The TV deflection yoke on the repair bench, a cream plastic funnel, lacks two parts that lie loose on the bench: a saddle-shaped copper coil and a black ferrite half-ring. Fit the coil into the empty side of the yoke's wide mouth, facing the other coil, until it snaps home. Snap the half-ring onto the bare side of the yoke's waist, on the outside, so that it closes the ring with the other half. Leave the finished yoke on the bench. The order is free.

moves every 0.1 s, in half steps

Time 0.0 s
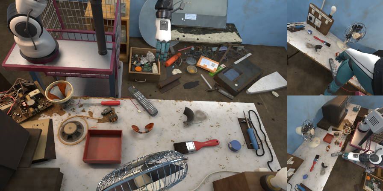C556 R533635407500600500501500400096t515488623i521606624m504606625r487607622e447535439

R499498502
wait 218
Rm500498500
Ri498500500m500481499r500489501
Ri496500500m500456485r500458494
Ri495500500m502445462r502437467
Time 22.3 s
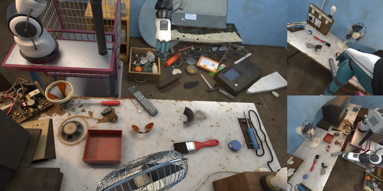C556 R533635407500600500501500400086t515488623i518605624m504572617r487577620e447535439

Rm502459456r503450448
Ri498500500m502483469
Rr501496479
Rm500499494r500499493
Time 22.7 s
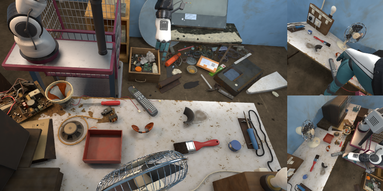C556 R533635407500600500501500400072t515488623i516605624m506544578r490539570e447535439

Rm500500496r500500495
Rm500500497
Rr500501498
hold
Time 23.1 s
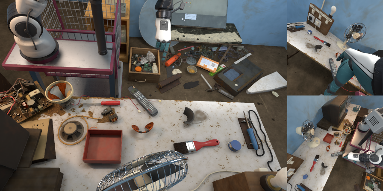C556 R533635407500600500501500400072t515488623i515605624m506544575r490540566e447535439

R497494501500498500500t500504501i500496501
R497476492502486501500t500512501i500489501
R498456481506472501500t500512501i500487501
R499446475508464502500t500512499i500487495e459466470
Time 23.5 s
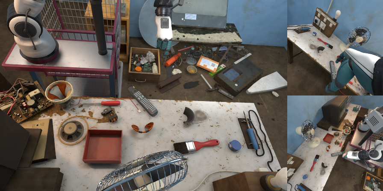C556 R533629404499600503516503401054t515499624i516593625m506544575r490540566e444531436

R499444475508464502500t500510493i500487487e459470475
R498446477506464501500t500512486i500487483
R500448473506464501500t501511484i501490488
R498454472506464501500t501511489i501490495
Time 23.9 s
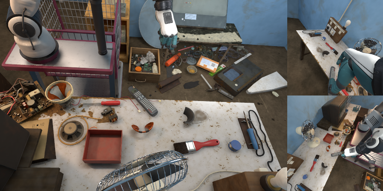C556 R533618398496600508542509410031t516514610i516576608m506544575r490540566e435525429

R498458468506462501500t501512494i501491499
R497466467505462503500t501510498i501495500
R496476464504464502500t500503499i500497500
R495484462504464500500
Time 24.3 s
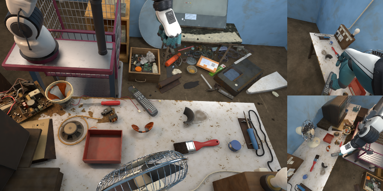C556 R532613392492599509563512423017t517525606i517569608m506544575r490540566e429521420

R494488459503462499500t500499500
R493492456502462501500
R493496456502462501500t500502499i501496498m500500499r500500499
R492500453503462499500t500502500i500499500m501500500r500500501
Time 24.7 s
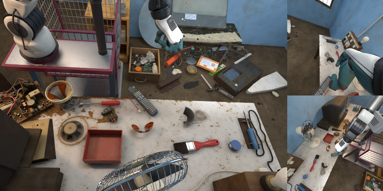C556 R531611380489599508584514448016t517525606i517567607m506544574r490540565e426520411

R491504455501464498500t500503499i500497499m500500499r500500499
R490508453500464500500t500501501i499501501m500500501r500500501
R489510450500462500500i500501500
R491512451500462500500
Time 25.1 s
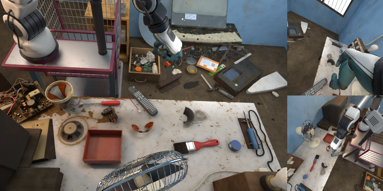C556 R529613371487599506594514469014t517526606i517567608m506544574r490540566e425521400

R490516448501462498500i500501500
R490518448501462498500
R489518452500462500500
R490520453498462499500
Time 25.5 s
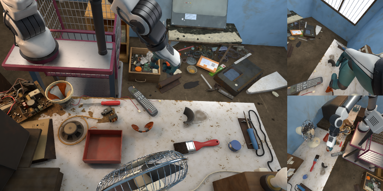C556 R527618358487599501599513501015t517526607i517568608m506544575r490540566e424524387

R490522453499462497500
R489524452501462498500
R489522456501462498500
R489526456499462497500
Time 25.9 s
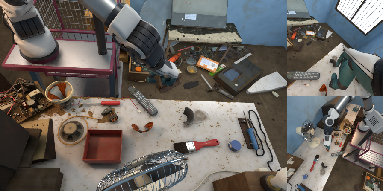C556 R524623347489599497595512529015t517526607i517568608m506544575r490540566e424530372

R489526459498462499500e507534445
R490528462498462499500
R490530466501464498500
R489532468501464498500
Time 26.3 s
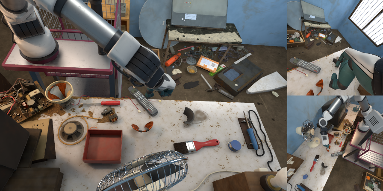C556 R522631339491599494583511555015t517526607i517568608m506544575r490540566e425538360

R488532470501462498500
R489534472499462497500
R489536477499464497500
R490538479499464497500
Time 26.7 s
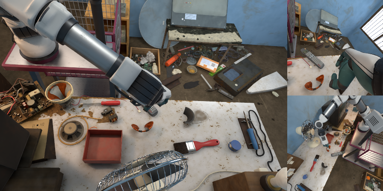C556 R520639332495600492564509576015t517526607i517568608m506544575r490540566e427547350

R490542479502462496500
R491542487502462496500
R490544488499464497500
R491544491499464497500
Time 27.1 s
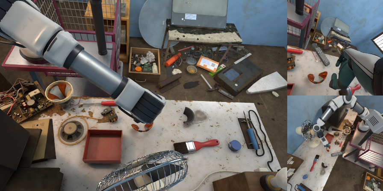C556 R519648329500600492544508590015t517526607i517568608m506544575r490540566e429557342

R490548493502464496500
R489548495502464496500
R489548495502462496500
R491548495500462496500
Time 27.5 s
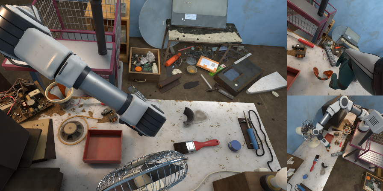C556 R517659327505600494517505598015t517526607i517568608m506544575r490540566e433568336

R490548493499464497500
R490548493501462498500
R492546494502464496500
R495530497499478497500
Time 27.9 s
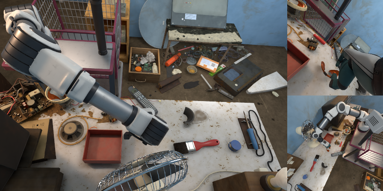C556 R515671326509600497487504599015t517526607i517568608m506544575r490540566e437578333

R497508501498492499500
hold
hold
hold
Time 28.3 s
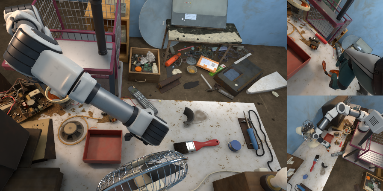C556 R515671326510599496485505599015t517526607i517568608m506544575r490540566e437579333

hold
R496494503
hold
hold
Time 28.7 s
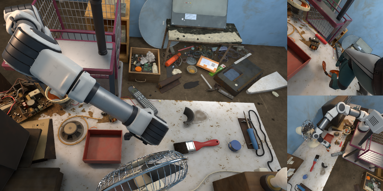C556 R514671326510599496485505599015t517526607i517568608m506544575r490540566e437579333

hold
hold
hold
hold
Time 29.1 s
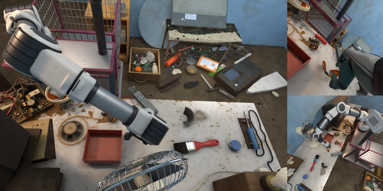C556 R514671326509599496485505599015t517526607i517568608m506544575r490540566e437579333

hold
hold
hold
hold
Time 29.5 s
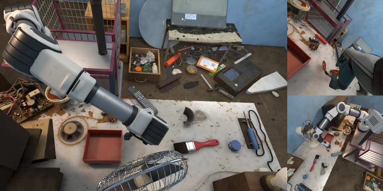C556 R514671326509599496485505599015t517526607i517568608m506544575r490540566e437579333

hold
hold
hold
hold
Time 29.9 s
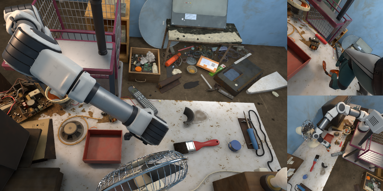C556 R514671326509599496485505599015t517526607i517568608m506544575r490540566e437579333

hold
R504516502502494501500
R508534502504488502500
R508538502502490501500
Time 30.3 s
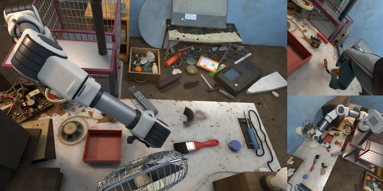C556 R516676326509600499480503598015t517526607i517568608m506544575r490540566e440583333

R504530500500494500500
R502526501
R502520501
R501512503
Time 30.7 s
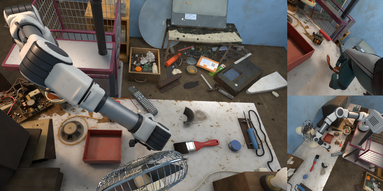C556 R516681326509600499478503598015t517526607i517568608m506544575r490540566e442588333

hold
hold
hold
hold
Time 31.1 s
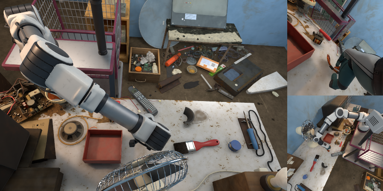C556 R516682326509600499478503598015t517526607i517568608m506544575r490540566e442589333

hold
hold
Rt501505499i501495500
hold
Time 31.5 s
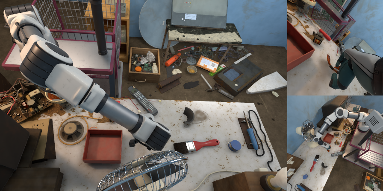C556 R516682326509600499478503598012t517528606i518565608m506544575r490540566e442589333

Rt500504500i500495500
Rt500502500i500495500
Ri500495500
Rt500502500i501495500
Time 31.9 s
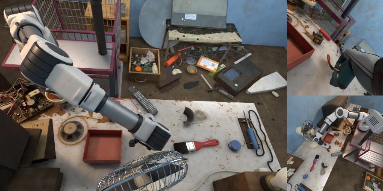C556 R516682326509600499478503598005t517531606i518559608m506544575r490540566e442589333

Rt500503500i501495500
Rt500504500i501495500
Rt500504500i499500500
Rt500503500i499501500
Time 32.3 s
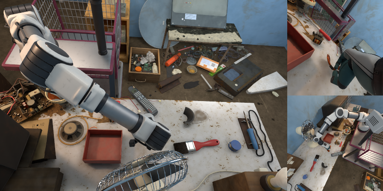C556 R516682326509600499478503598000t517536606i518557608m506544575r490540566e442589333

Rt500503500
Rt500503500
Rt500503500
Rt500499499i500499499
Rt501504497i502493497m500500498r500500498
Rt501510493i502488493m500500497r500500497
Rt502514491i503486491m500500497r500500497
Rt501510494i502490494m500500497r500500497
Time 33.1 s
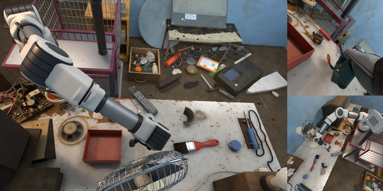C556 R516682326509600499478503598000t518538606i518556608m506544572r490540564e442589333

Rt501510495m500500497r500500497
Rt501511494m500500497r500500497
Ri503489493m500500497r500500497
Rt502513492i503487492m500500497r500501497
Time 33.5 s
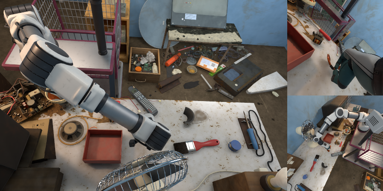C556 R516682326509600499478503598000t518538606i519557608m506544569r490540560e442589333

Rm500500497
Rt501514491i501486490m500500497r500501498
R497496501i503486491m500500497r500501498
hold
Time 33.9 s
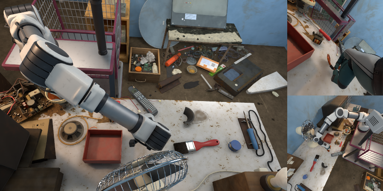C556 R516682326509600499479503598000t517538606i519556608m506544565r490542557e442589333

R497496501
R497494501m500501499r500501499
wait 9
R497496501
hold
hold
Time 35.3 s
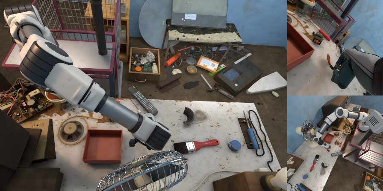C556 R516681326509600499479503598000t517538606i519556608m506545563r490543556e442588333

R497496501
hold
hold
R497496501
Rt503513492i503486490
hold
R497496501
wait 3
R497496501
hold
hold
R497496501
hold
hold
R497496501
hold
hold
R497496501
hold
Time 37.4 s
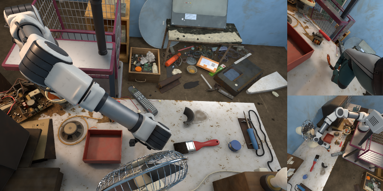C556 R516681326509600499478503598000t517538606i519556608m506545563r490543556e442588333

hold
R498496499
hold
R496496500
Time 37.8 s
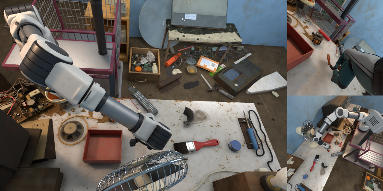C556 R517681326509600499479503598000t517538606i519556608m506545563r490543556e442588333

hold
hold
R493496501
Rt502515491i502489495
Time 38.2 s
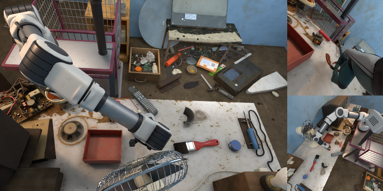C556 R516681326509600499479503598000t517538606i519553605m506545563r490543556e442588333

hold
R499496502
hold
hold
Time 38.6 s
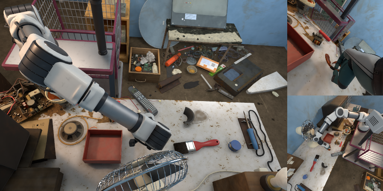C556 R516680326509600499478503598000t517538606i520553606m506545563r490543556e442588333

hold
hold
R497474505
R495452509
R496442512
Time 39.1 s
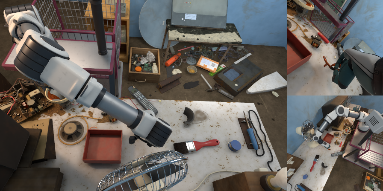C556 R516674327509600498478503598000t516539605i519554607m506545563r490543556e441584333

R497444510
R497442510i502488492
R495446509
R496466507
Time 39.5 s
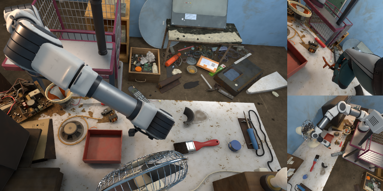C556 R515663328509600498478504598000t516539605i520554607m506545563r490543556e438577335

hold
Rt505513493i502487491
hold
R493494505e498490504
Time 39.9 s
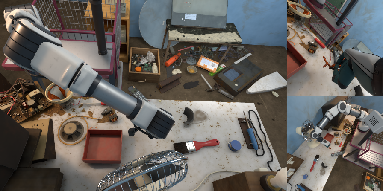C556 R515663329509600499478503598000t517539605i519554607m506545563r490543556e438576335

R461484516501496498500
R427474528503492499500
R408472532503490499500
R409472535502488501500
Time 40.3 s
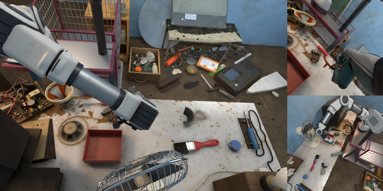C556 R500659334510600500473502596000t517539605i519554607m506545563r490543556e428565335

R407474534502488501500
R410480533503490499500
R404484535503490499500
R406484535504488502500
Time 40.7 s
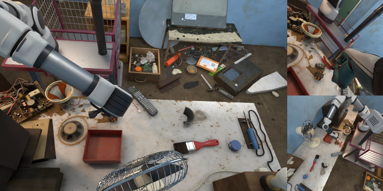C556 R479655342510599502465502594000t517539605i519554607m506545563r490543556e413553338

R406486535504488502500
R409490535502490501500e445456524
R407490534502490501500e448458528
R409490535504488500500e448462528
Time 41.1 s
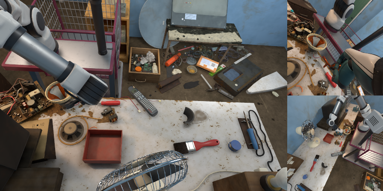C556 R459653349510599505457500590000t517539605i519554607m506545563r490543556e400543343

R407492534504488500500
R409492535502490501500t504513494i502487490
R406492535502490501500
R413492535504490502500
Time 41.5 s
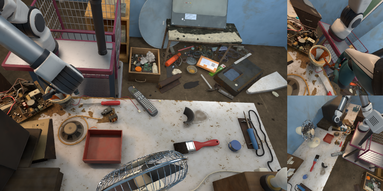C556 R439652357511599507450499587000t517539605i520554607m506545563r490543556e388534351

R447494520
R486496506
R501498503500498500500
hold
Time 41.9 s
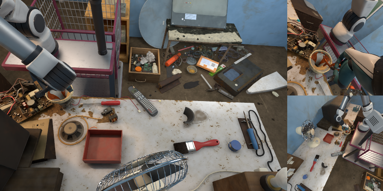C556 R434652359510599508448498585000t517539606i520554606m506545563r490543556e385532354

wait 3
R502498501
hold
R502498501
hold
hold
R475504505498496495500
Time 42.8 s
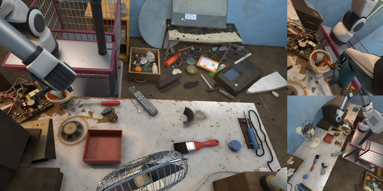C556 R435652358510599508448498585000t517539606i520554606m506545563r490543556e385532354

R453512510498490490500e448500501
R454524511498492490500e441518479
R472536506499494493500e458532463
R487544504t505513494i502487491e483536458
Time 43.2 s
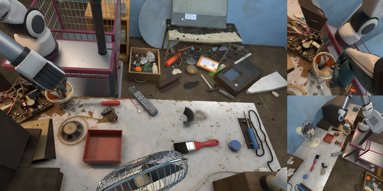C556 R426657360516598508443503582000t517539606i520554606m506545563r490543556e375535351

R496546503
R502538501494496499500
R506526501486492497500
R507516499483492498500
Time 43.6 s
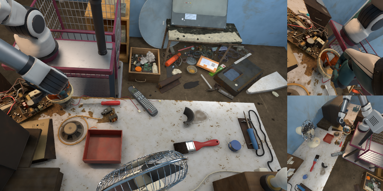C556 R426666360518598504441508580000t518538607i519553606m507545563r490543556e377539345

R507512499484492496500
R507510499484490496500
R507510499484490496500
R504504500489494499500t503515492i502489492
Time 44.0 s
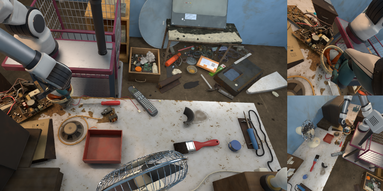C556 R428669359520598493435518574000t519537607i519553605m507545563r490543556e382537348

R502500501
R502500501498500499500
hold
hold
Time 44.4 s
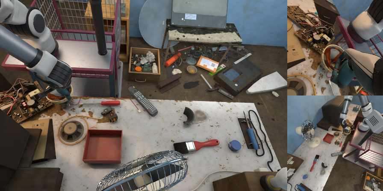C556 R428669358520598491435520573000t519537607i520553605m507545563r490543556e383537348

hold
hold
hold
hold
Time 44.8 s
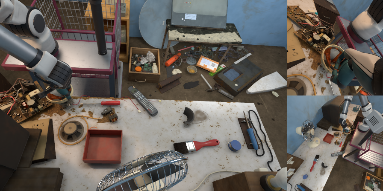C556 R428669358520598491435520573000t519537607i520553605m507545563r490543556e383537348

hold
hold
hold
hold
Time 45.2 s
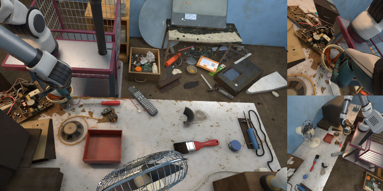C556 R428670358520598491435520573000t519537607i520553605m507545563r490543556e383537348

hold
Rt502516491i501489494
hold
hold
R498498504
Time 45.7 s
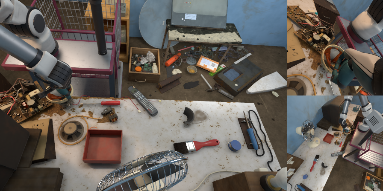C556 R428669358520598491435520573000t519537607i520553605m507545563r490543556e383537348

R497498505
R497500505
hold
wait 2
Rt502508495i501495497
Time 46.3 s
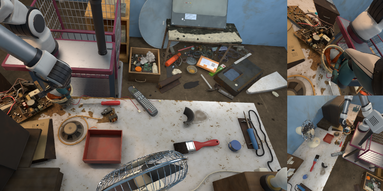C556 R427669359520598491435520573000t518537607i520553605m507545563r490543556e382536349

Rt501500500i500499500
Rt500498500i500502500
Rt500496500i500504500
Rt500493500i499509501m500499503r500499502
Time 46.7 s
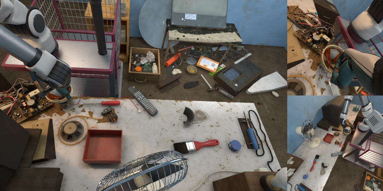C556 R427670359520598491435520573002t518534607i520556605m507545563r490543556e382536349

Rt499492500i498511502m500500506r500498506
Rt499493500i498507501m500500506r500497507
Rt499497500i498503501m500500506r500498506
Rt500501500i499500501m500499505r500500504
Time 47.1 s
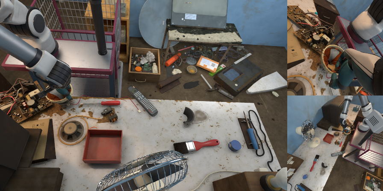C556 R427670359520597491435520573013t517526607i518565607m507544571r490540563e382536348

Rm500499504r500500503
hold
Rt500501500
Rm500500501
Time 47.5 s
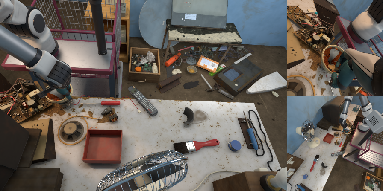C556 R427670359521597491435520573011t518528607i517565608m507543574r490540566e382536349

hold
hold
hold
hold
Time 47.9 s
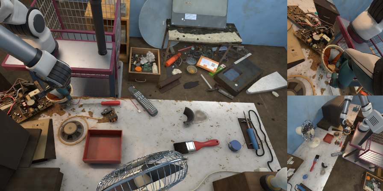C556 R427670359521597491435520573010t518529607i517565608m507543574r490540566e382536349

hold
hold
hold
R498484504503516504500t499490500i499511499
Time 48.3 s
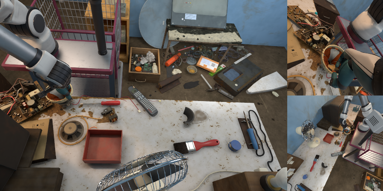C556 R427669359520598491436520574011t518528607i517565608m507543574r490540566e382536349

R495472506504530509500t497484507i497521510
R495468506504534511500t497484510i498518511
R496472504504534511500t497489509
R495480506506534510500t498494504i500503502
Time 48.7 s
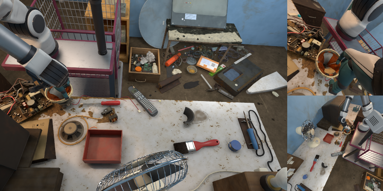C556 R426663360510599491456513589039t514510617i515585619m507543574r490540566e380533352

R495486506506536510500t499496502
R495492506504536511500t500498501
R495496506504534511500t501499500
R496500504504534509500t501500500
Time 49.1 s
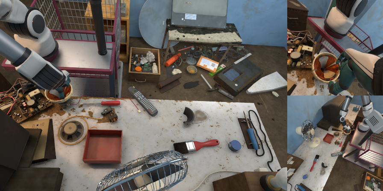C556 R424662361500600493480507598042t514508618i515586619m507543574r490540566e378533353

R496502504504534509500
R493502505506534510500
R495500506506534510500
R496500504504534511500
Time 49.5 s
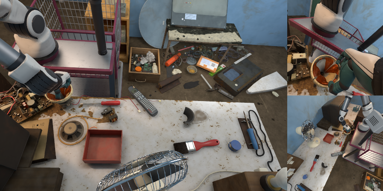C556 R422663362491600498506502600042t515508618i515586619m507543574r490540566e377534352

R494502504504536511500
R493502505504534509500
R493502505504534509500
R496502504505534512500
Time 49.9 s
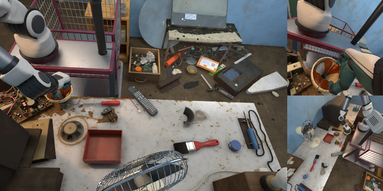C556 R420664363484599505532501595042t515508618i515586619m507543574r490540566e375534352

R496504504504534511500e498500499
R496508504503528508500e497504496
R496514504502518505500e496510489
R499516502502508501500e499514484
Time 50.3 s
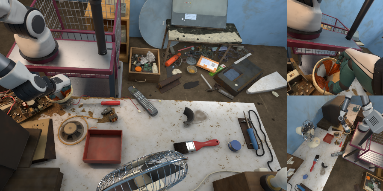C556 R419666364480597510548501588042t515508618i515586619m507543574r490540566e374535351

R501516503e502514483
R502518501e503516481
R501516503e502514483
R501510503e502510487
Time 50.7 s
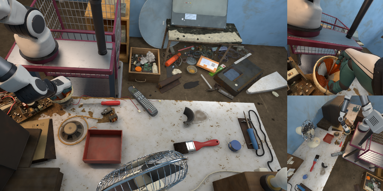C556 R419670364481597511549500587039t516510618i515584618m507543574r490540566e374538348

R502508501499500502500e502508492
R500506500t499497500e501506494
Rt499496500i500503501e501504494
hold
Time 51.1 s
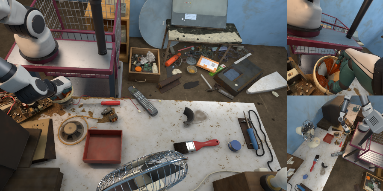C556 R419670364480597511549500587039t516510618i516584618m507543574r490540566e374538347

Rt498495500i499503501
Rt498493503i499508506
R502498501t493484506i499515507
R499494502t494485506i500515506
R496494504t499485502i501513501
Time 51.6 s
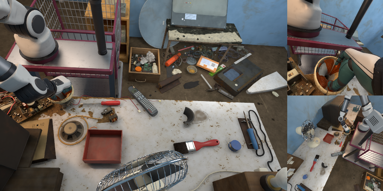C556 R419669364480597511549500587040t513509625i515584627m507543574r490540566e374537348

R492496507t503483498i501515498
R491494509500500500500t502482497i500517497
R490496506t502492499i500508499
R494496504t501499500i500501499m500500497r500501498
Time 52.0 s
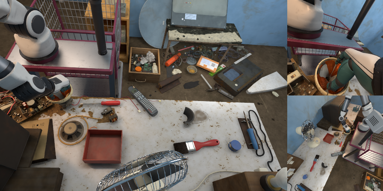C556 R417669365480597511549500587046t515505625i515589627m507543574r490540566e373536349

Rt500508501i500491500r500500497
R501498503t500507501i500493500m500500497r500500497
Rt500501500i500501500m500500497r500500497
Rt500489499i500512499m500500503r500500503
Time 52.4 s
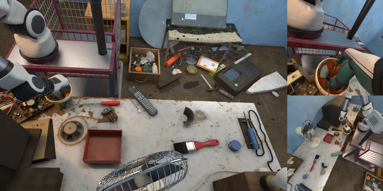C556 R417668365480597511549500587039t515510626i515584627m507543570r490540562e373536350

hold
hold
Rt500493499i500505499
Rt500486498i500512498
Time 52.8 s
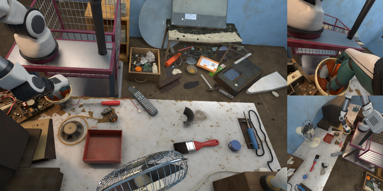C556 R417668365480597511549501587048t515504625i515591627m507543574r490540566e373536350

R502496501t500484498i499514498
R500494500t500482497i499515496
R498494499t501480496i500517495
R498494499t501478494i500519494
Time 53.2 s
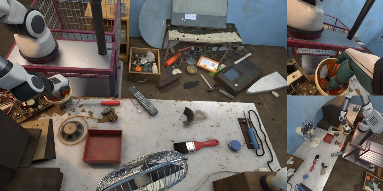C556 R416668365480597511549500587049t514503627i515591628m507543574r490540566e372536350

Rt501477494i500521494
R502496501t502475493i500523493
Rt502473492i500525492
Rt502472491i500528490
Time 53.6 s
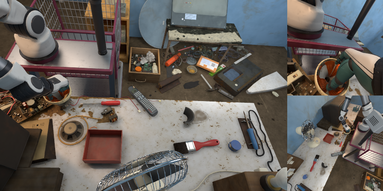C556 R416668364480597511549500587049t515502626i515590628m507543574r490540566e372536350

Rt501470490i500530489
Rt501469490i500532489
Rt501467488i500533488
Rt501467488i500532488
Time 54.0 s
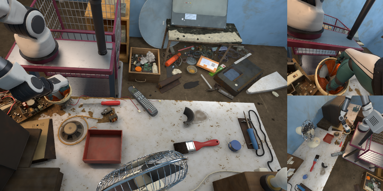C556 R416668364480597511549500587051t515502626i515593626m507543574r490540566e372536350

Rt501464487i500532487
Rt501463485
Rt502461485
Ri500532488
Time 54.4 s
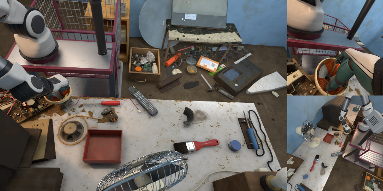C556 R416668364480597511549500587051t515502626i515592626m507543574r490540566e372536350

Ri500532488
R502496501i500531488
Rt502461484
Rt503461484
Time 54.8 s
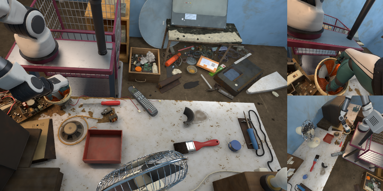C556 R416668364480597511549500587052t515501626i515591626m507543574r490540566e372536350

Ri501532489
R502496501500508500500i500532489
R502496501500520500500
R500496500500528500500i500532490
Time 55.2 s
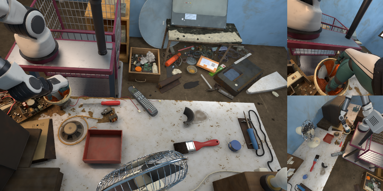C556 R416668364481597512555500584052t516500626i516589626m507543574r490540566e371536351

R503496499500530500500
R503496499500528500500i499531490
R503498499497528501500t502464485i499532489
R501498498497530501500t502465485i499533488
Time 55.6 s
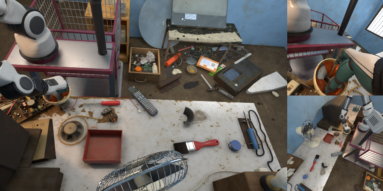C556 R417668364484597516572501570053t516498626i516587627m507543574r490540566e366535353

R501496498500530500500t502466486i499534489
R500496500500520500500t502466486i499534489
R502498501500508500500t502467486
hold
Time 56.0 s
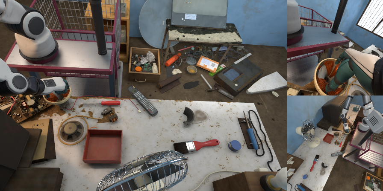C556 R417668363486597518582501558052t516500626i515589626m507543574r490540566e362535354

hold
Rt501469488i499529491
Rt499496497i499506498
Rt499498500i500498500m500500499r500500499
Rt500511501i501486500m500500497r500500497
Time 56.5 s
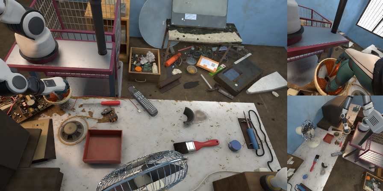C556 R417668363486597518582501558051t516500626i515589626m507543574r490540566e362535354

R501498503t500525500i502472498
Rt501527498i502474496m500500497r500500497
Rm500500497r500500497
Rt500510497m500500497
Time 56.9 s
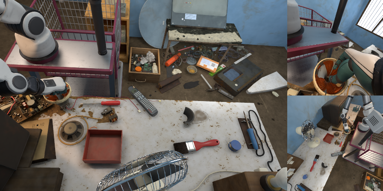C556 R417668364486597518582501558011t516526625i517561623m507543570r490540562e362535354

Rt499477499i498529502m500500504r500500504
hold
hold
R504492502
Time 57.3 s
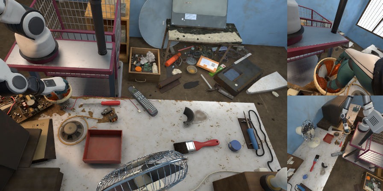C556 R417668364486597518582501558044t515506624i516587625m507543574r490540565e362535354

R504484502i500504500
R504472502i499503500
R504458502i500501500
R505448503e513462554
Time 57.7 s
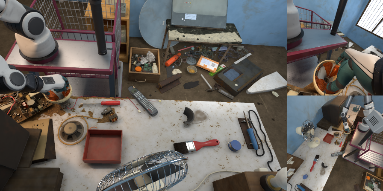C556 R417662364486597518582501558049t515503624i515591625m507543574r490540566e363530360

R505444503i500499500e517460560
R505458503
R502480501
hold
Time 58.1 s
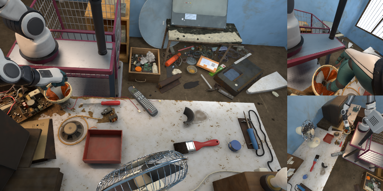C556 R418654364486597518582501558049t515503624i515590625m507543574r490540566e366524369

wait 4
Ri500501500
Rt500496501i500505501
Rt500490500i500510500
Rt500487499i500512499
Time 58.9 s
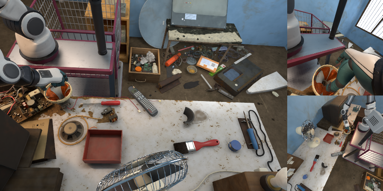C556 R418654364486597518582501558056t515499625i515596626m507543574r490540566e366525369

Rt500489498i500510498
hold
hold
Rt500499500
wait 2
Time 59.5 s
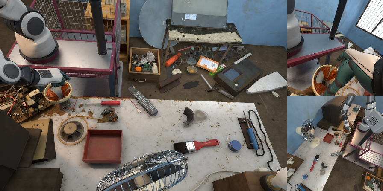C556 R418654364486597518582501558072t515488623i515606624m507543574r490540566e366525369

R509498500t500502501i500499501
R545498487504500506500t500517502i500489502
R585498473506500514500t500516501
R603498469507500517500t500512501i500485501
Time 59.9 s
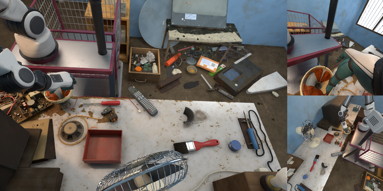C556 R430654359480596521581504558054t515501625i515595626m507543574r490540566e371527363

R606498468507500517500t500505500i500489500
R604498467510502516500i500490500
R604498467508502515500t500501498i500490500
R601498468508500515500t500507499i500489500
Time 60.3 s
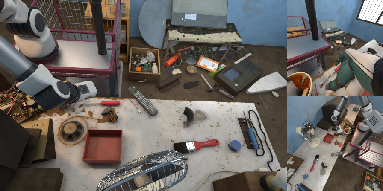C556 R449654353469591528581510558044t515505625i515583626m507543574r490540566e388535350

R603498469508500515500t500510500i500489500
R603500469505504516500t500510500i500494500
R604502472504506515500t500510500i500496500
R605504474502508514500t500499500i500497500
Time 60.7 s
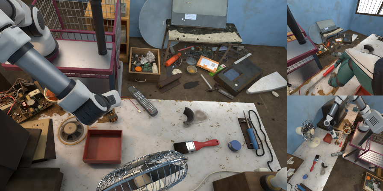C556 R474654345458584534581517557026t515517625i515572626m507543574r490540566e407546342

R601506477500512513500t501505499i501491498m500500499r500500499
R604506481498516513500t500504500i500500499m499500500r500500501
R603508482495518511500i500502500
R601512486491522509500t500505500i500498500r500500501
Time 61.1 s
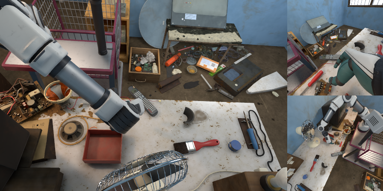C556 R497656340454581537585527546021t515521625i515570625m506543574r490540566e424556340

R601514491489526508500t501512498i501488498m500500497r500500497
R599514494487530507500t500501500i500502500m500500501r500500499
R596514497484532505500i499506501
R588516499482532504500t499494501r500500502
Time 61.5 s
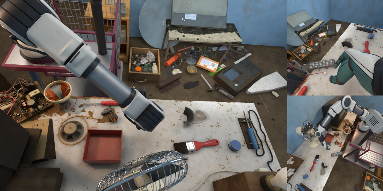C556 R518660339458581540590536524018t515524624i515570625m506543574r490540565e439563344

R585516500480532504500r500500501
R577516503480532504500
R573516506480532504500
R570516504480532504500
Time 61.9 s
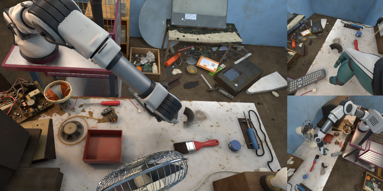C556 R536664339463585538591541497020t515522625i515571626m506543575r490540566e451566352

R568514503481532502500
R569514506479532501500
R571516507479532503500
R569516506480532504500
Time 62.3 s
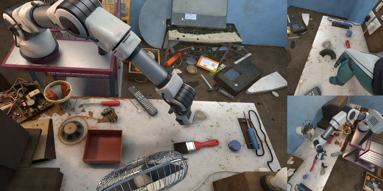C556 R552668340470589534586541469021t515522625i515571626m506543575r490540566e462570363

R569516506480532504500
R567516505480530504500
R569516506480532504500
R570516504479532503500
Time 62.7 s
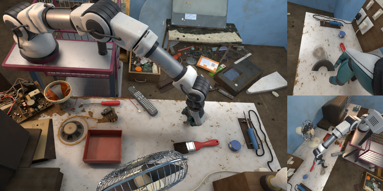C556 R568673341474592528574538445021t515522625i515571626m506543575r490540566e475581375

R564514506480528504500
R538508504487518503500
hold
hold
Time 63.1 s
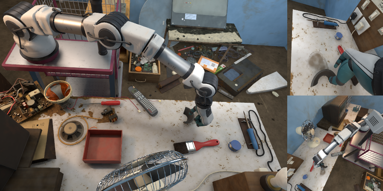C556 R575675341475594524567535434021t515522625i515571626m506543575r490540566e482594381

hold
hold
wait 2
R495496502
hold
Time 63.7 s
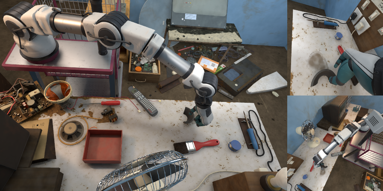C556 R575675341475594524567535434021t515522625i515571626m506543575r490540566e481593381

hold
R497496501
hold
R499504502
R498522504500498500500
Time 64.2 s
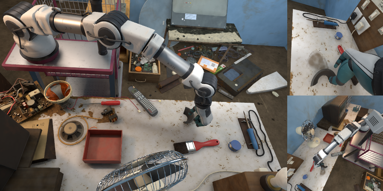C556 R575676341475594524567534434021t515522625i515571626m506543575r490540566e481593381

R496534507500496500500
R495530509
R494524508
R492524507
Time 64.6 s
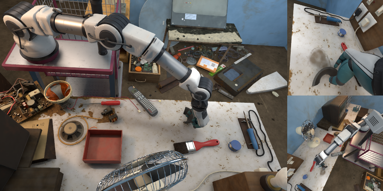C556 R574683342475594524568535436021t515522625i515571626m506543575r490540566e482595381

R493518505
R496510504
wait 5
R499496502
hold
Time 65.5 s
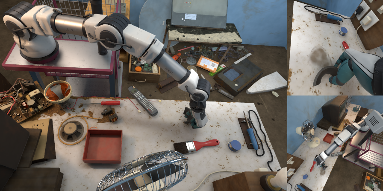C556 R573686343475594524568535436021t515522625i515571626m506543575r490540566e482596382

hold
Rt500505500i500496500
Rt500507500i500495500
Ri500494500
Rt500505500i500494500
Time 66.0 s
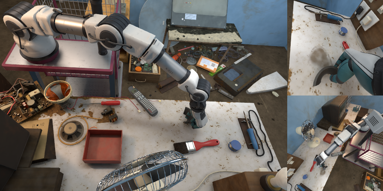C556 R573686343475594524568535436012t515528625i515566626m506543575r490540566e482596382

Rt500505500i500494500
Ri500494500
Rt500505500i500494500
Rt500505500i501494500
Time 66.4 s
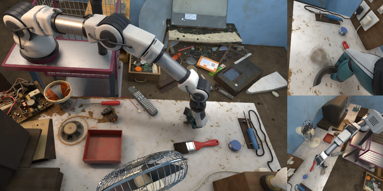C556 R573686343475594524568535436004t515533625i516560626m506543575r490540566e482596382

Rt500505500i501494500
Rt500505500i501493500
Rt500505500i500499500
R498496504t500504498i501495498
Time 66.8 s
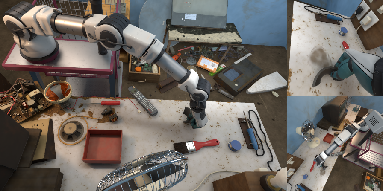C556 R573686343475594524568535436000t515537625i516556626m506543575r490540566e482596382

Rt501511496i502488496m500500498r500500498
R499496502t502517493i504480492m501500497r500500497
Rt502520492i504478491r500500497
R497494501m500500497r500500497
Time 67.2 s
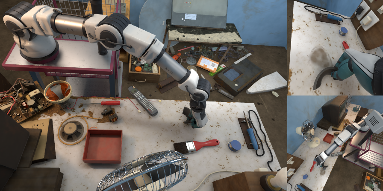C556 R573686343475594524568535436000t515538624i516553626m507543572r490540563e482596382

R492482498498494499500t502520492m500500497r500500497
R485466495499488497500i504480491m500500497r500500497
R471468490501478498500t503521492m500500497r500500497
R460484482500468500500
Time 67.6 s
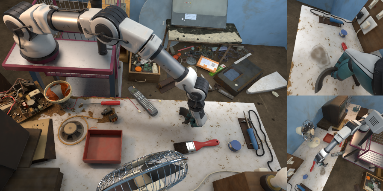C556 R569681341473594520576534444000t515538624i516553626m506543568r490540559e480588380

R454494479500464500500m500500497r500501497
R452494480502462501500
R452494480502462501500m500500497e472470463
R452496480500462500500r500501499e470474462
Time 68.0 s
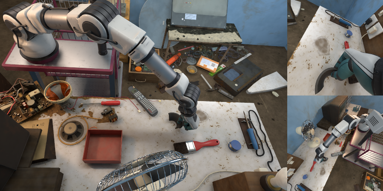C556 R560681336468594513587534465000t515538624i516553626m506544565r490541557e473580372

R454494481500462500500
R451496477500462500500m500501498r500502499
R454496481500462500500
R454496481502462501500
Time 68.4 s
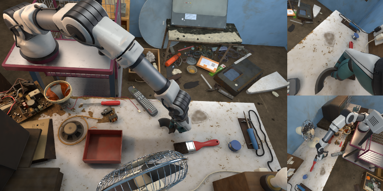C556 R549681331466594501594534495000t515538624i516553626m506545563r490543556e465575363

R454494481502464501500
R450494479500462500500
R452496480500462500500
R450496479502462501500
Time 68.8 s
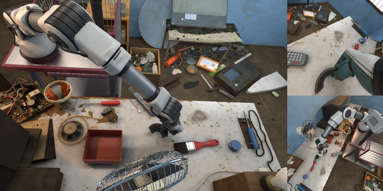C556 R538681326467594492591534522000t515538624i516553626m506545563r490543556e457573354

R452496480502462501500
R450496479500462500500
R452496480500464500500
R452498480502462501500
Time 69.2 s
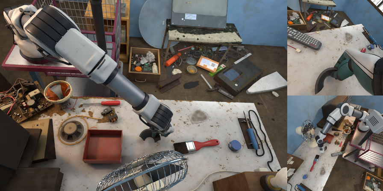C556 R528681321471594483581534548000t515538624i516553626m506545563r490543556e449572346

R455502482502464501500
R459506484500468500500
R471514490499478502500
R487520495
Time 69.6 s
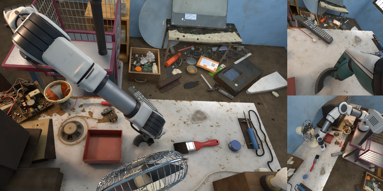C556 R521684317475594477569534563000t515538624i516553626m506545563r490543556e443574340

R497514501
R499502502500500500500t505521491i504482492
hold
hold
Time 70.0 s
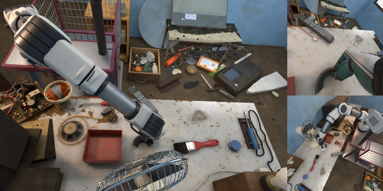C556 R521685317474594477569534563000t515538624i516553626m506545563r490543556e443575339

hold
hold
R501498503
hold
hold
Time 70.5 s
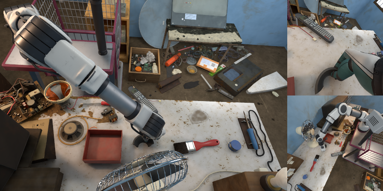C556 R521685317474594477569534563000t515538624i516553625m506545563r490543556e443575340

Rt504518493i503484493
Rt501508498i501493498
Rt500499500i500501500
Rt500497500i500503500
Rt500496500i499504500
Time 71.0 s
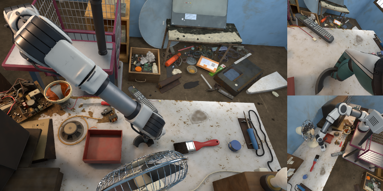C556 R521685317474594477569534563000t514536625i516555626m506545563r490543556e444575340

Rt501488499i499514499m500499504r500498504
Rt501490500r500497506
Rt500494500i499509500m500499508r500497507
Rr500499506
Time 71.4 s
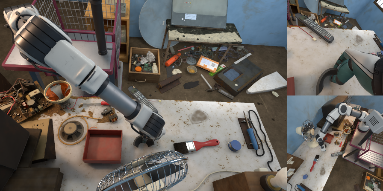C556 R521685317474594477569534563015t515526624i515568625m506543567r490540561e443575340

Rr500500504
Rm500500502
Rm500500502r500500501
Rm500500502r500500501
Rm500500502
Rm500501502
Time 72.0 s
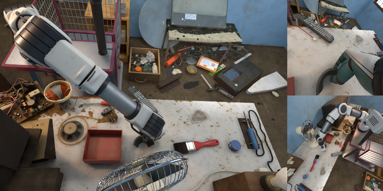C556 R521685317474594477569534563015t515526624i515568626m507543574r490540566e443575340

Rt500497500i500503500
R502482505500490504500t500485500i500515500
R506462510500476513500t500474500i500525500
R507456513500468518500
R505462512500468518500
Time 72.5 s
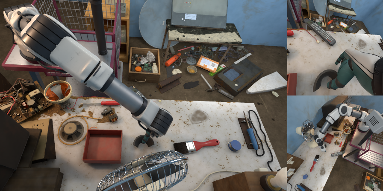C556 R522680319472592474559538571044t515507625i515588626m507544575r490540566e447576342

R502474510499468520500
R500482509498468521500
R500490509498470521500
R497494510498472521500
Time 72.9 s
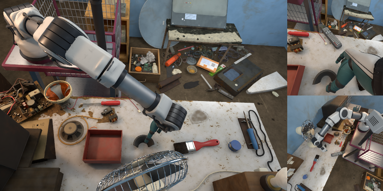C556 R522676320465587465532546583055t515499624i515594626m507544575r490540566e454580346

R495498509498470521500
R496498507498470521500
R496500507500472522500
R495498509498472521500
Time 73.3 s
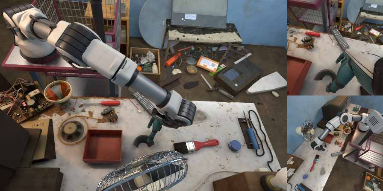C556 R521676321460581457505549587055t515499624i515594626m507544575r490540566e462587351

R494498508498470521500
R495500509498470521500
R495500506498472521500
R495498509498470521500
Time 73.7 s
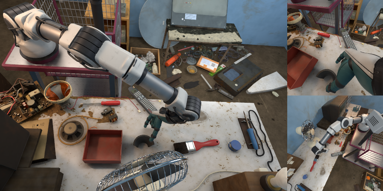C556 R520676322459575448481549585055t515499624i515594626m507544575r490540566e468592357

R494500508498470521500
R495500506498472521500
R494500508498472521500
R494502508498470521500
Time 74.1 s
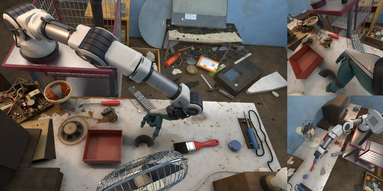C556 R520676323460567437452543576055t515499624i515594626m507544575r490540566e473597362

R493500505498470521500
R494502508498470521500
R492502507498470521500
R493504505498470521500
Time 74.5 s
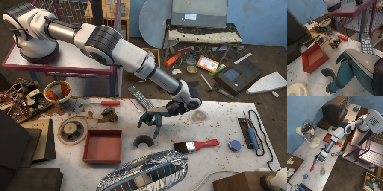C556 R519677324465560428429534562055t515499624i515594626m507544575r490540566e476598367

R493506505500470522500
R493506505500472522500
R494508504499472520500
R491510504499470520500
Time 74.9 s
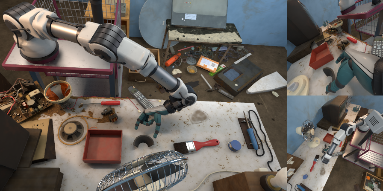C556 R518679324473555421413521545055t515499624i515594626m507544575r490540566e478599371

R491510504498470521500
R492510503498470521500
R492510503498470521500
R493508501499472520500
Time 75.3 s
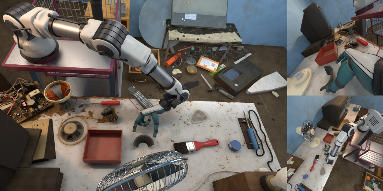C556 R517682324483551416403506523055t515499624i515594626m507544575r490540566e480598375

R495506502500482513500
hold
R499496502500498500500
R499496502
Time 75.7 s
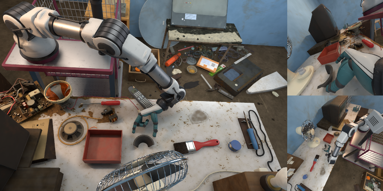C556 R516683324487550415401500515055t515499624i515594626m507544575r490540566e480598376

hold
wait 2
R497496501
R496496500
hold
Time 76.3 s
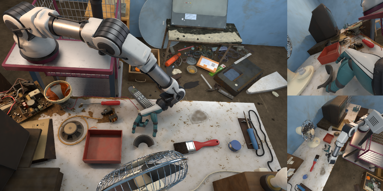C556 R516683324487550415401500515055t515499624i515594626m507544575r490540566e480597376

hold
hold
R497502496498492499500t500502500i500499500
R496510491498486499500t500508501i500494501m500500498r500500499
R496512491500484500500t500504500i500498500m500500499r500499500
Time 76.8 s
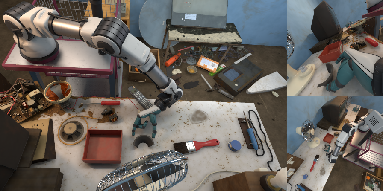C556 R516685322493550413400500508049t515504625i515590626m507544574r490540566e480596376

R496512491500482500500t500499500i500501500m499500500r500500501
R495512488500482500500i500503499r500500501
R496510487502486501500m500500501
R498504481500490500500
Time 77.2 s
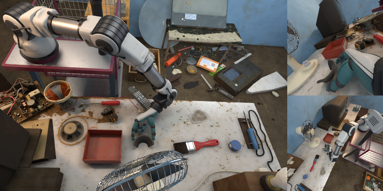C556 R516688319503550414400500497052t515501625i515592625m506544574r490540566e479594376

R498500477500494500500
R499500475
R500498478
R500496487
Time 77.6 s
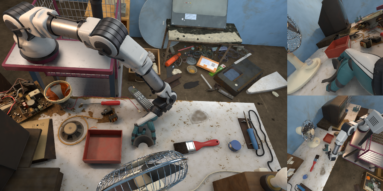C556 R516688314505550414400499494052t515501625i515593625m506544574r490540566e479595374

hold
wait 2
Rt500504500i500495500
hold
Ri500495500
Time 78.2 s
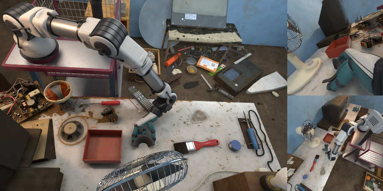C556 R516688313505550414400500494047t515504625i515588625m506544574r490540566e479595373

Rt500503500i500495500
Rt500503500i500495500
Rt500503500i500495500
Rt500503500i500495500
Rt501500500i500499500
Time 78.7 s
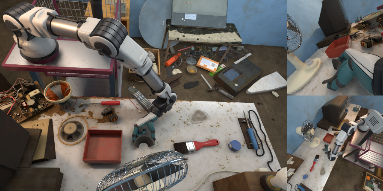C556 R516688313505550414400500494042t515507625i515584625m506544574r490540566e479595373

Rt501504500i501495500m500500499r500500499
Rt501509500i501491500m500500497r500500497
Rt500512500i501488500
Rm500500497r500500497
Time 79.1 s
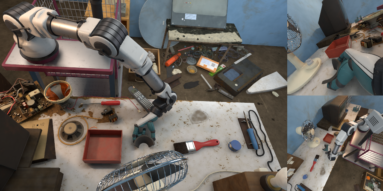C556 R516688313505550414400500494040t515508625i515582626m506544572r490540564e479595373

Rt501512499i501488499m500500497r500500497
Rm500500497r500500497
Rm500500497r500500497
hold
Ri501489499m500500497r500501497
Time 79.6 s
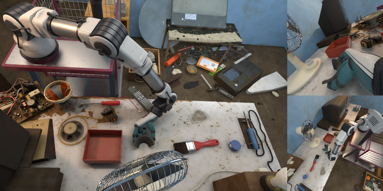C556 R516688313505550414400500494040t515508624i515581626m506544568r490540560e479595373

R497486501
R498464504m500500497r500501498
R498448504
R498442504m500501498r500501499
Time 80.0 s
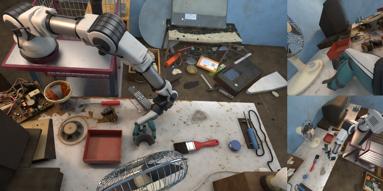C556 R516682314505550414400500494040t515508624i515582626m506544564r490541557e478590374

R496444503
R497444505
R497456505m500500499r500501499
R499476502
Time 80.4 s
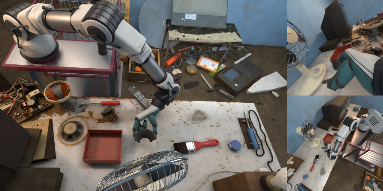C556 R516672314505550414400500494041t515508624i515582626m506545563r490542557e475582375

hold
hold
hold
R471482517500516500500
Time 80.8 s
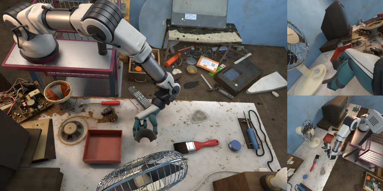C556 R515671315503550414400499496041t515508624i515582626m506545563r490543556e475582375

R445468533501532498500
R435466539501536498500
R434472538501538498500
R433478536503540499500
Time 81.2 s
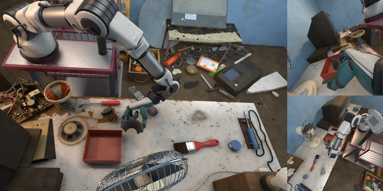C556 R500665323481551416403501523041t515508624i515582626m506545563r490543556e472576374

R435486536502540501500
R435490536502540501500
R433494536503540499500
R433500536501540498500
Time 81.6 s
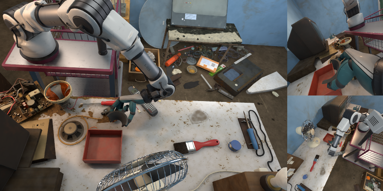C556 R486664331458552426413501549041t515508624i515582626m506545563r490543556e468572370

R433502536501540498500
R433504536503540499500
R434504534503538499500
R434506534503538499500
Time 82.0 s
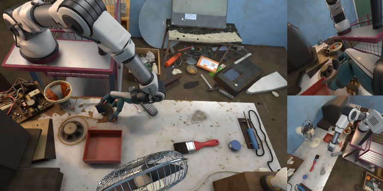C556 R471665339440553441430501572041t515508624i515582626m506545563r490543556e464569365

R431506535503540499500
R430508536502538501500
R427512542503538499500
R427516546503534499500
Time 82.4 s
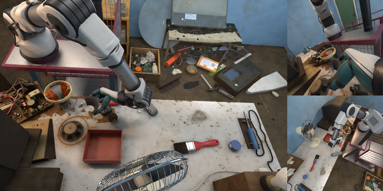C556 R455668348426554460453500588041t515508624i515582626m506545563r490543556e457566359

R432518551501526498500
R440520553500518500500
R446522553502512501500
R452524552
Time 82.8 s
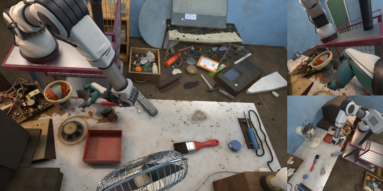C556 R443674359422554469463499593041t515508624i515582626m506545563r490543556e453564357

R456524552501502498500
R459524551
R461522550e510504507
R475512532
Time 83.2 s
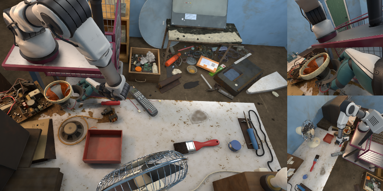C556 R434679370422554469463500593041t515508624i515582626m506545563r490543556e455565358

hold
hold
hold
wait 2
R502500501
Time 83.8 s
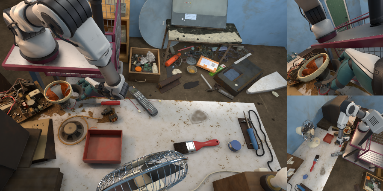C556 R434679370422555470463499593041t515508624i515582626m506545563r490543556e455565358

hold
R501498503
hold
hold
R485498504
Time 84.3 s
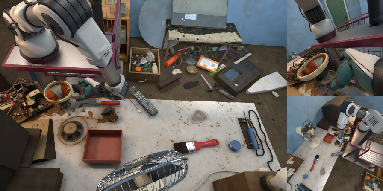C556 R434679370422555470463499593041t515508624i515582626m506545563r490543556e455565358

R471498503
R465498503500496500500
R470498503500492500500
R472498502500488500500
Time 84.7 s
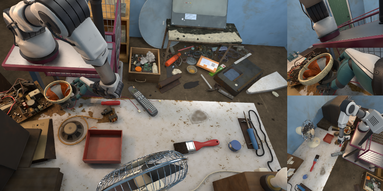C556 R427680370423555466460499591041t515508624i515582626m506545563r490543556e454564357

R473498500500484500500
R477498497500484500500
R479496496500486500500
R481496497500486500500
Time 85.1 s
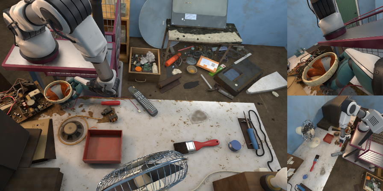C556 R423680369427555459451499587041t515508624i515582626m506545563r490543556e455563359

R481496497500486500500
R484498496498488499500
R486496497498490499500
R490494497500494500500
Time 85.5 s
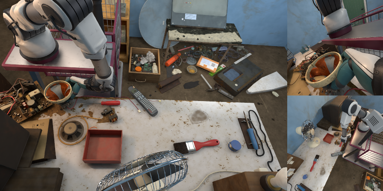C556 R419680368432555452442500582040t515508624i515581626m506545563r490543556e455562361

R494494499
Rt500513500i501488499
R499496502
hold
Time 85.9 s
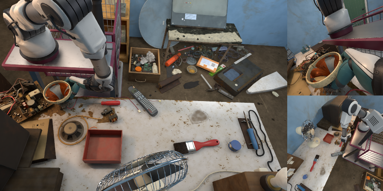C556 R419679368432555452442499581039t514509625i515581626m506545563r490543556e455561361

hold
hold
hold
hold
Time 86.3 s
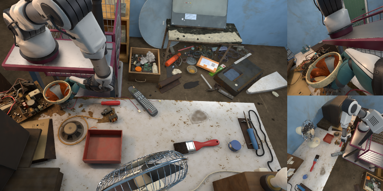C556 R419679368432555452442499581039t514509625i515581626m506545563r490543556e455561361

Rt503513499
hold
Rt503518498i502483497m500500501r500500501
R499500502t503531495i503470493m500500502
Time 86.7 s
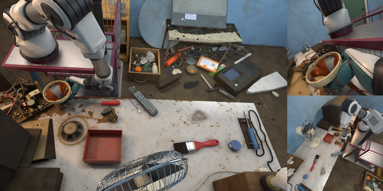C556 R419679368432555452442499581039t515509624i515581625m506545563r490543556e455561361

R499502502t504541490i505461488m500500501
R500504500t504542490i505461488
R500504500t503542489i504460487m500500499r500500499e509506505
R499504502t504541489e509506505
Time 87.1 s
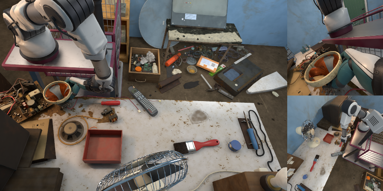C556 R419681367432555452442499581033t513513624i515577625m506545563r490543556e456562361

R499504502i502460486
R499504502t504530489i504477491
R499504502t498479506i496525508m500499511r500497510
Ri496525508
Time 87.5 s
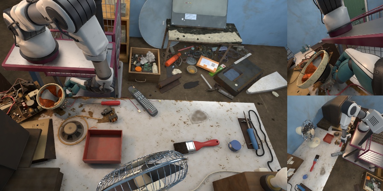C556 R419682368432555452442499581002t516534622i517559622m507543569r490541561e457563362

Rt499478505i497522505
R499498502i499509501r500500503
hold
hold
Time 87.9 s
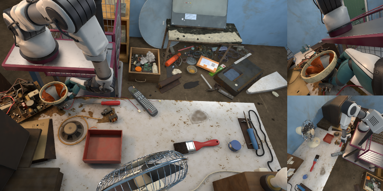C556 R419682368432555452442499581025t515519624i515575625m506544574r490540566e457564361

Ri500499500
Ri500499500
hold
hold
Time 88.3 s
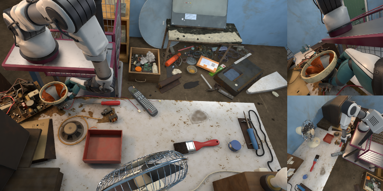C556 R419682368432555452442499581025t515519624i515574625m506544574r490540566e457564361

hold
hold
hold
hold
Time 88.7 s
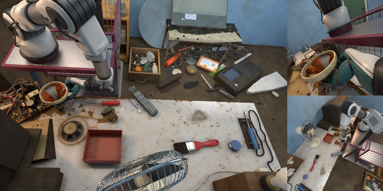C556 R419682368432555452442499581025t515519624i515574625m506544574r490540566e457564361

hold
hold
hold
Rt499499500
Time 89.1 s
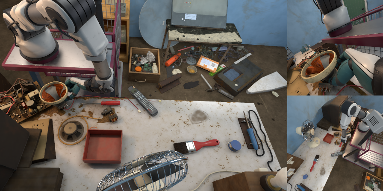C556 R419682368432555452442499581025t515519624i515574625m506544574r490540566e457564361

hold
hold
hold
hold
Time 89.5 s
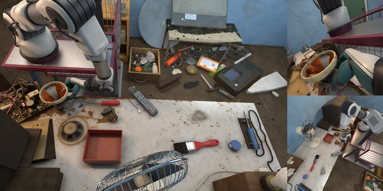C556 R419682368432555452442499581025t515519624i515574625m506544574r490540566e457564361

hold
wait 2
Rt500499500
Rt500494500i500505500
R501496503498500504500t500481499i500516500
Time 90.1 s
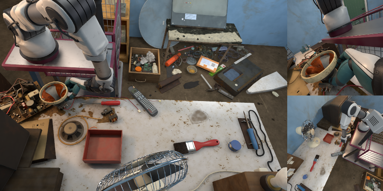C556 R419682368432555452442499581026t515519624i515575625m506544574r490540566e457564361

R501496503496500504500t500478499
R501498503495500506500t500486500
R501496503495500506500t500499500
R501496503495500506500
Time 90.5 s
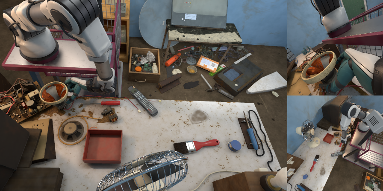C556 R419681368429550450442500581053t515499624i515590625m506544574r490540566e459565363

R500496504495500506500t500504500
R500498504495500506500
R501496503496498504500
R501496503496498504500
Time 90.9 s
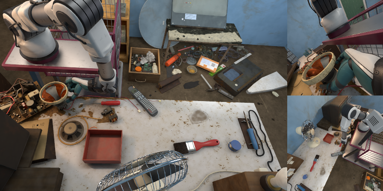C556 R419681368428545448441500581049t515503624i515590625m506544574r490540566e462567364

R499496502495500506500
R497498501496500507500
R496498500496498507500
R491498495
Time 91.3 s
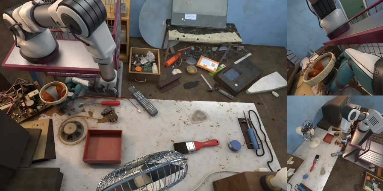C556 R419681368426540446441500581049t515503624i515590625m506544574r490540566e464570365

R486498493497496501500
R484498492
R484498492500496500500
R482496491500496500500
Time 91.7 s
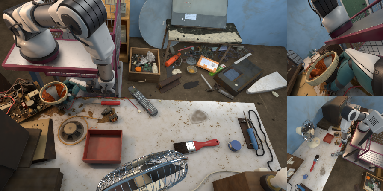C556 R416681366427539444439500579049t515503624i515590625m506544574r490540566e463570365

R484496492500496500500
R489498495
hold
hold
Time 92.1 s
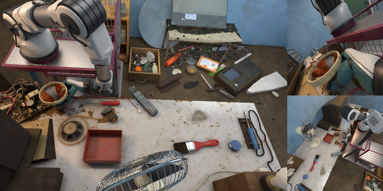C556 R413680364428539442437500578049t515503624i515590625m506544574r490540566e463570364

hold
Rt500512500i500489500
Rt500513500i500488500
Rt500507500i500494500
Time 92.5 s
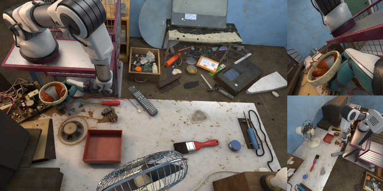C556 R413681364428539442437500578041t514508624i515584625m506544574r490540566e463570364

Rt501510500i501491500m500500499r500500499
Rt502523498i502478498m500500497r500500497
Rt503535494i503467494
Rm500500497r500500497
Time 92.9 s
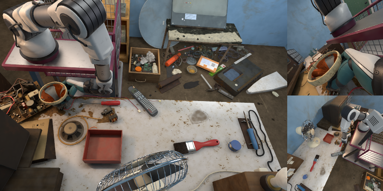C556 R413681364428539442437500578039t514510624i515583626m506544571r490540564e463570364

Rt503537492i504465492m500500497r500500497
Rm500500497r500500497
Rm500500497r500500497
Rm500500497r500501497
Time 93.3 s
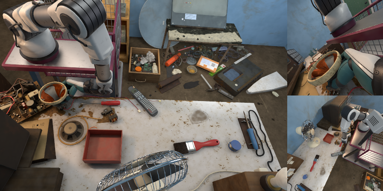C556 R413681364428539442437500578038t514511625i515583626m506544568r490540560e463570364

hold
Rm500500497r500501498
hold
Rm500501498r500501498
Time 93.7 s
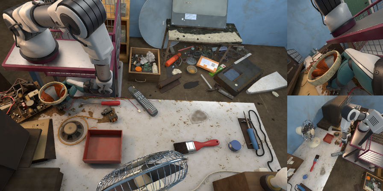C556 R413681364428539442437500578038t514511625i515583626m507544564r490541557e463570364

R499500502
R499504502
R499506502
R500506500
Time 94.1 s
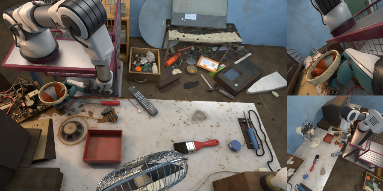C556 R413681364428539442437500578037t514512625i516582626m506545563r490542556e463570364

hold
hold
Rt502533493i503466492m500500499r500501500
hold
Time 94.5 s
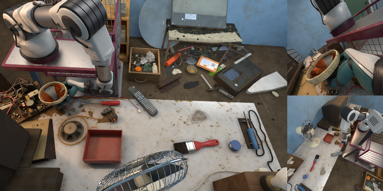C556 R414682365428539442437500578037t516512625i516582626m506545563r490542556e464571364

hold
R497504501t501534492
hold
R496504498
hold
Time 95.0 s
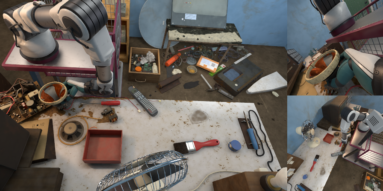C556 R414682365428539442437500578037t518512625i517582626m507545562r490543556e464571364

hold
hold
hold
R497498501t498532493i501469493
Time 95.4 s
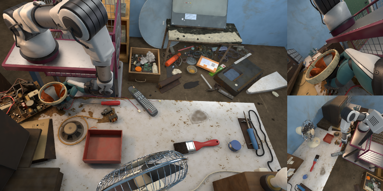C556 R414682365428539442437500578036t518512625i517582626m507545562r490543556e464571364

R501496503t498527495i501473495
R505496503t498524496i501476496
R509498505t499521497i501479497
R510498507t499520497i501480497
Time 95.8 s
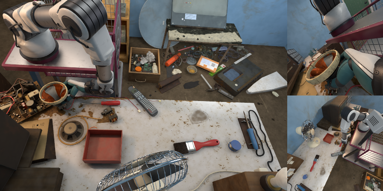C556 R415682365428539442437500578037t516512625i515582626m507545562r490543556e464571364

R510498507t499519497i501481497
Ri502482498
Rt499518498
hold
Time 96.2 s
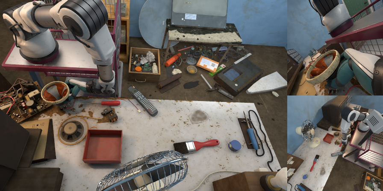C556 R416682366428539442438500578037t516511624i515582625m507545562r490543556e464571365

hold
Rt499518498i501482498
Rt499509499i500491499
Rt500500499i501500500
Rt500498500i500502500
Rt500496500i500504500
R499496502t500489500i500510500m500499503r500499502
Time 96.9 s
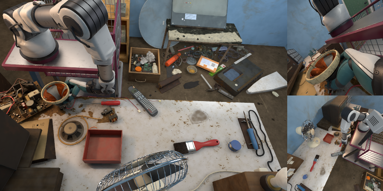C556 R416682366428539442437500578043t516508624i516586625m507545563r490543556e464571365

Rt500489500i500511500m500499507r500499505
Rt500493500i500506500m500499509r500499505
Rt499498500r500499506
Rm500500505r500499505
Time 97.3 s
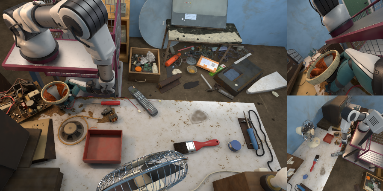C556 R416682366428539442437500578055t515499624i516594626m507543572r490541563e464571365

Rr500499504
hold
R500496500
R507494504501502498500
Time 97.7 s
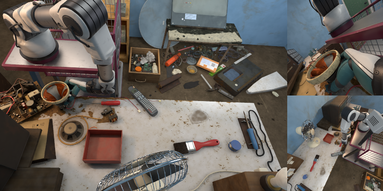C556 R416681366428539443438500578055t515499624i516594626m507543574r490541566e464571365

R517494511502508496500
R528494516503512495500
R537494521503516495500
R547490517504516493500e490488497
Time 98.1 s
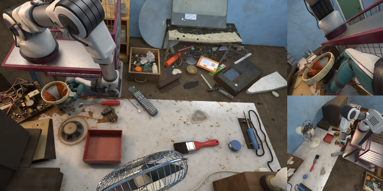C556 R423681369424543451446500584055t515499624i516594626m507543574r490541566e462569364

R555486506506516492500e487482495
R560480492508514488500
R560474479506510487500
R551476479505506489500
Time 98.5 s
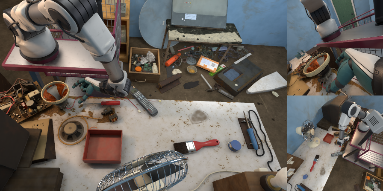C556 R436677367425552460453500588055t515499624i516594626m507543574r490541566e458564362

R523488489
hold
hold
R527478491
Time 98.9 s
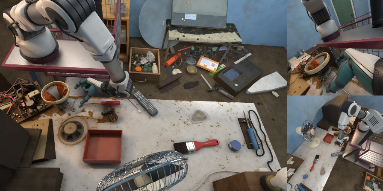C556 R439675366425553461454500589055t515499624i516594626m507543574r490541566e457563362

R557458480
R569452474
R561458477
R538472488
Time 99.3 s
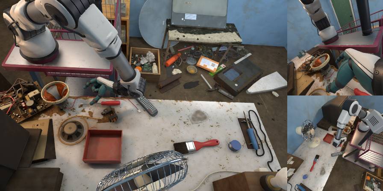C556 R451667361425554461454500589055t515499624i516594626m507543574r490541566e456561363

hold
R500498500
hold
hold
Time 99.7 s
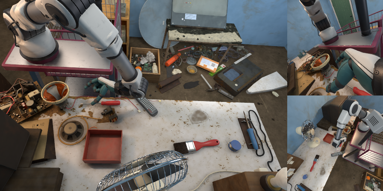C556 R453666360425553461454500589055t515499624i516594626m507543574r490541566e457561363

hold
hold
hold
hold
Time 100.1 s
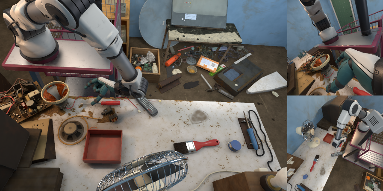C556 R453666360425553461454500589055t515499624i516594626m507543574r490541566e457561363

hold
R499496502
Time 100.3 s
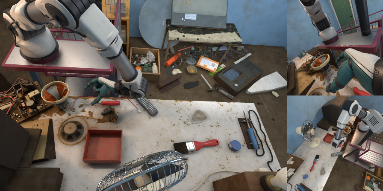C556 R453666360425553461454500589055t515499624i516594626m507543574r490541566e457561363

done
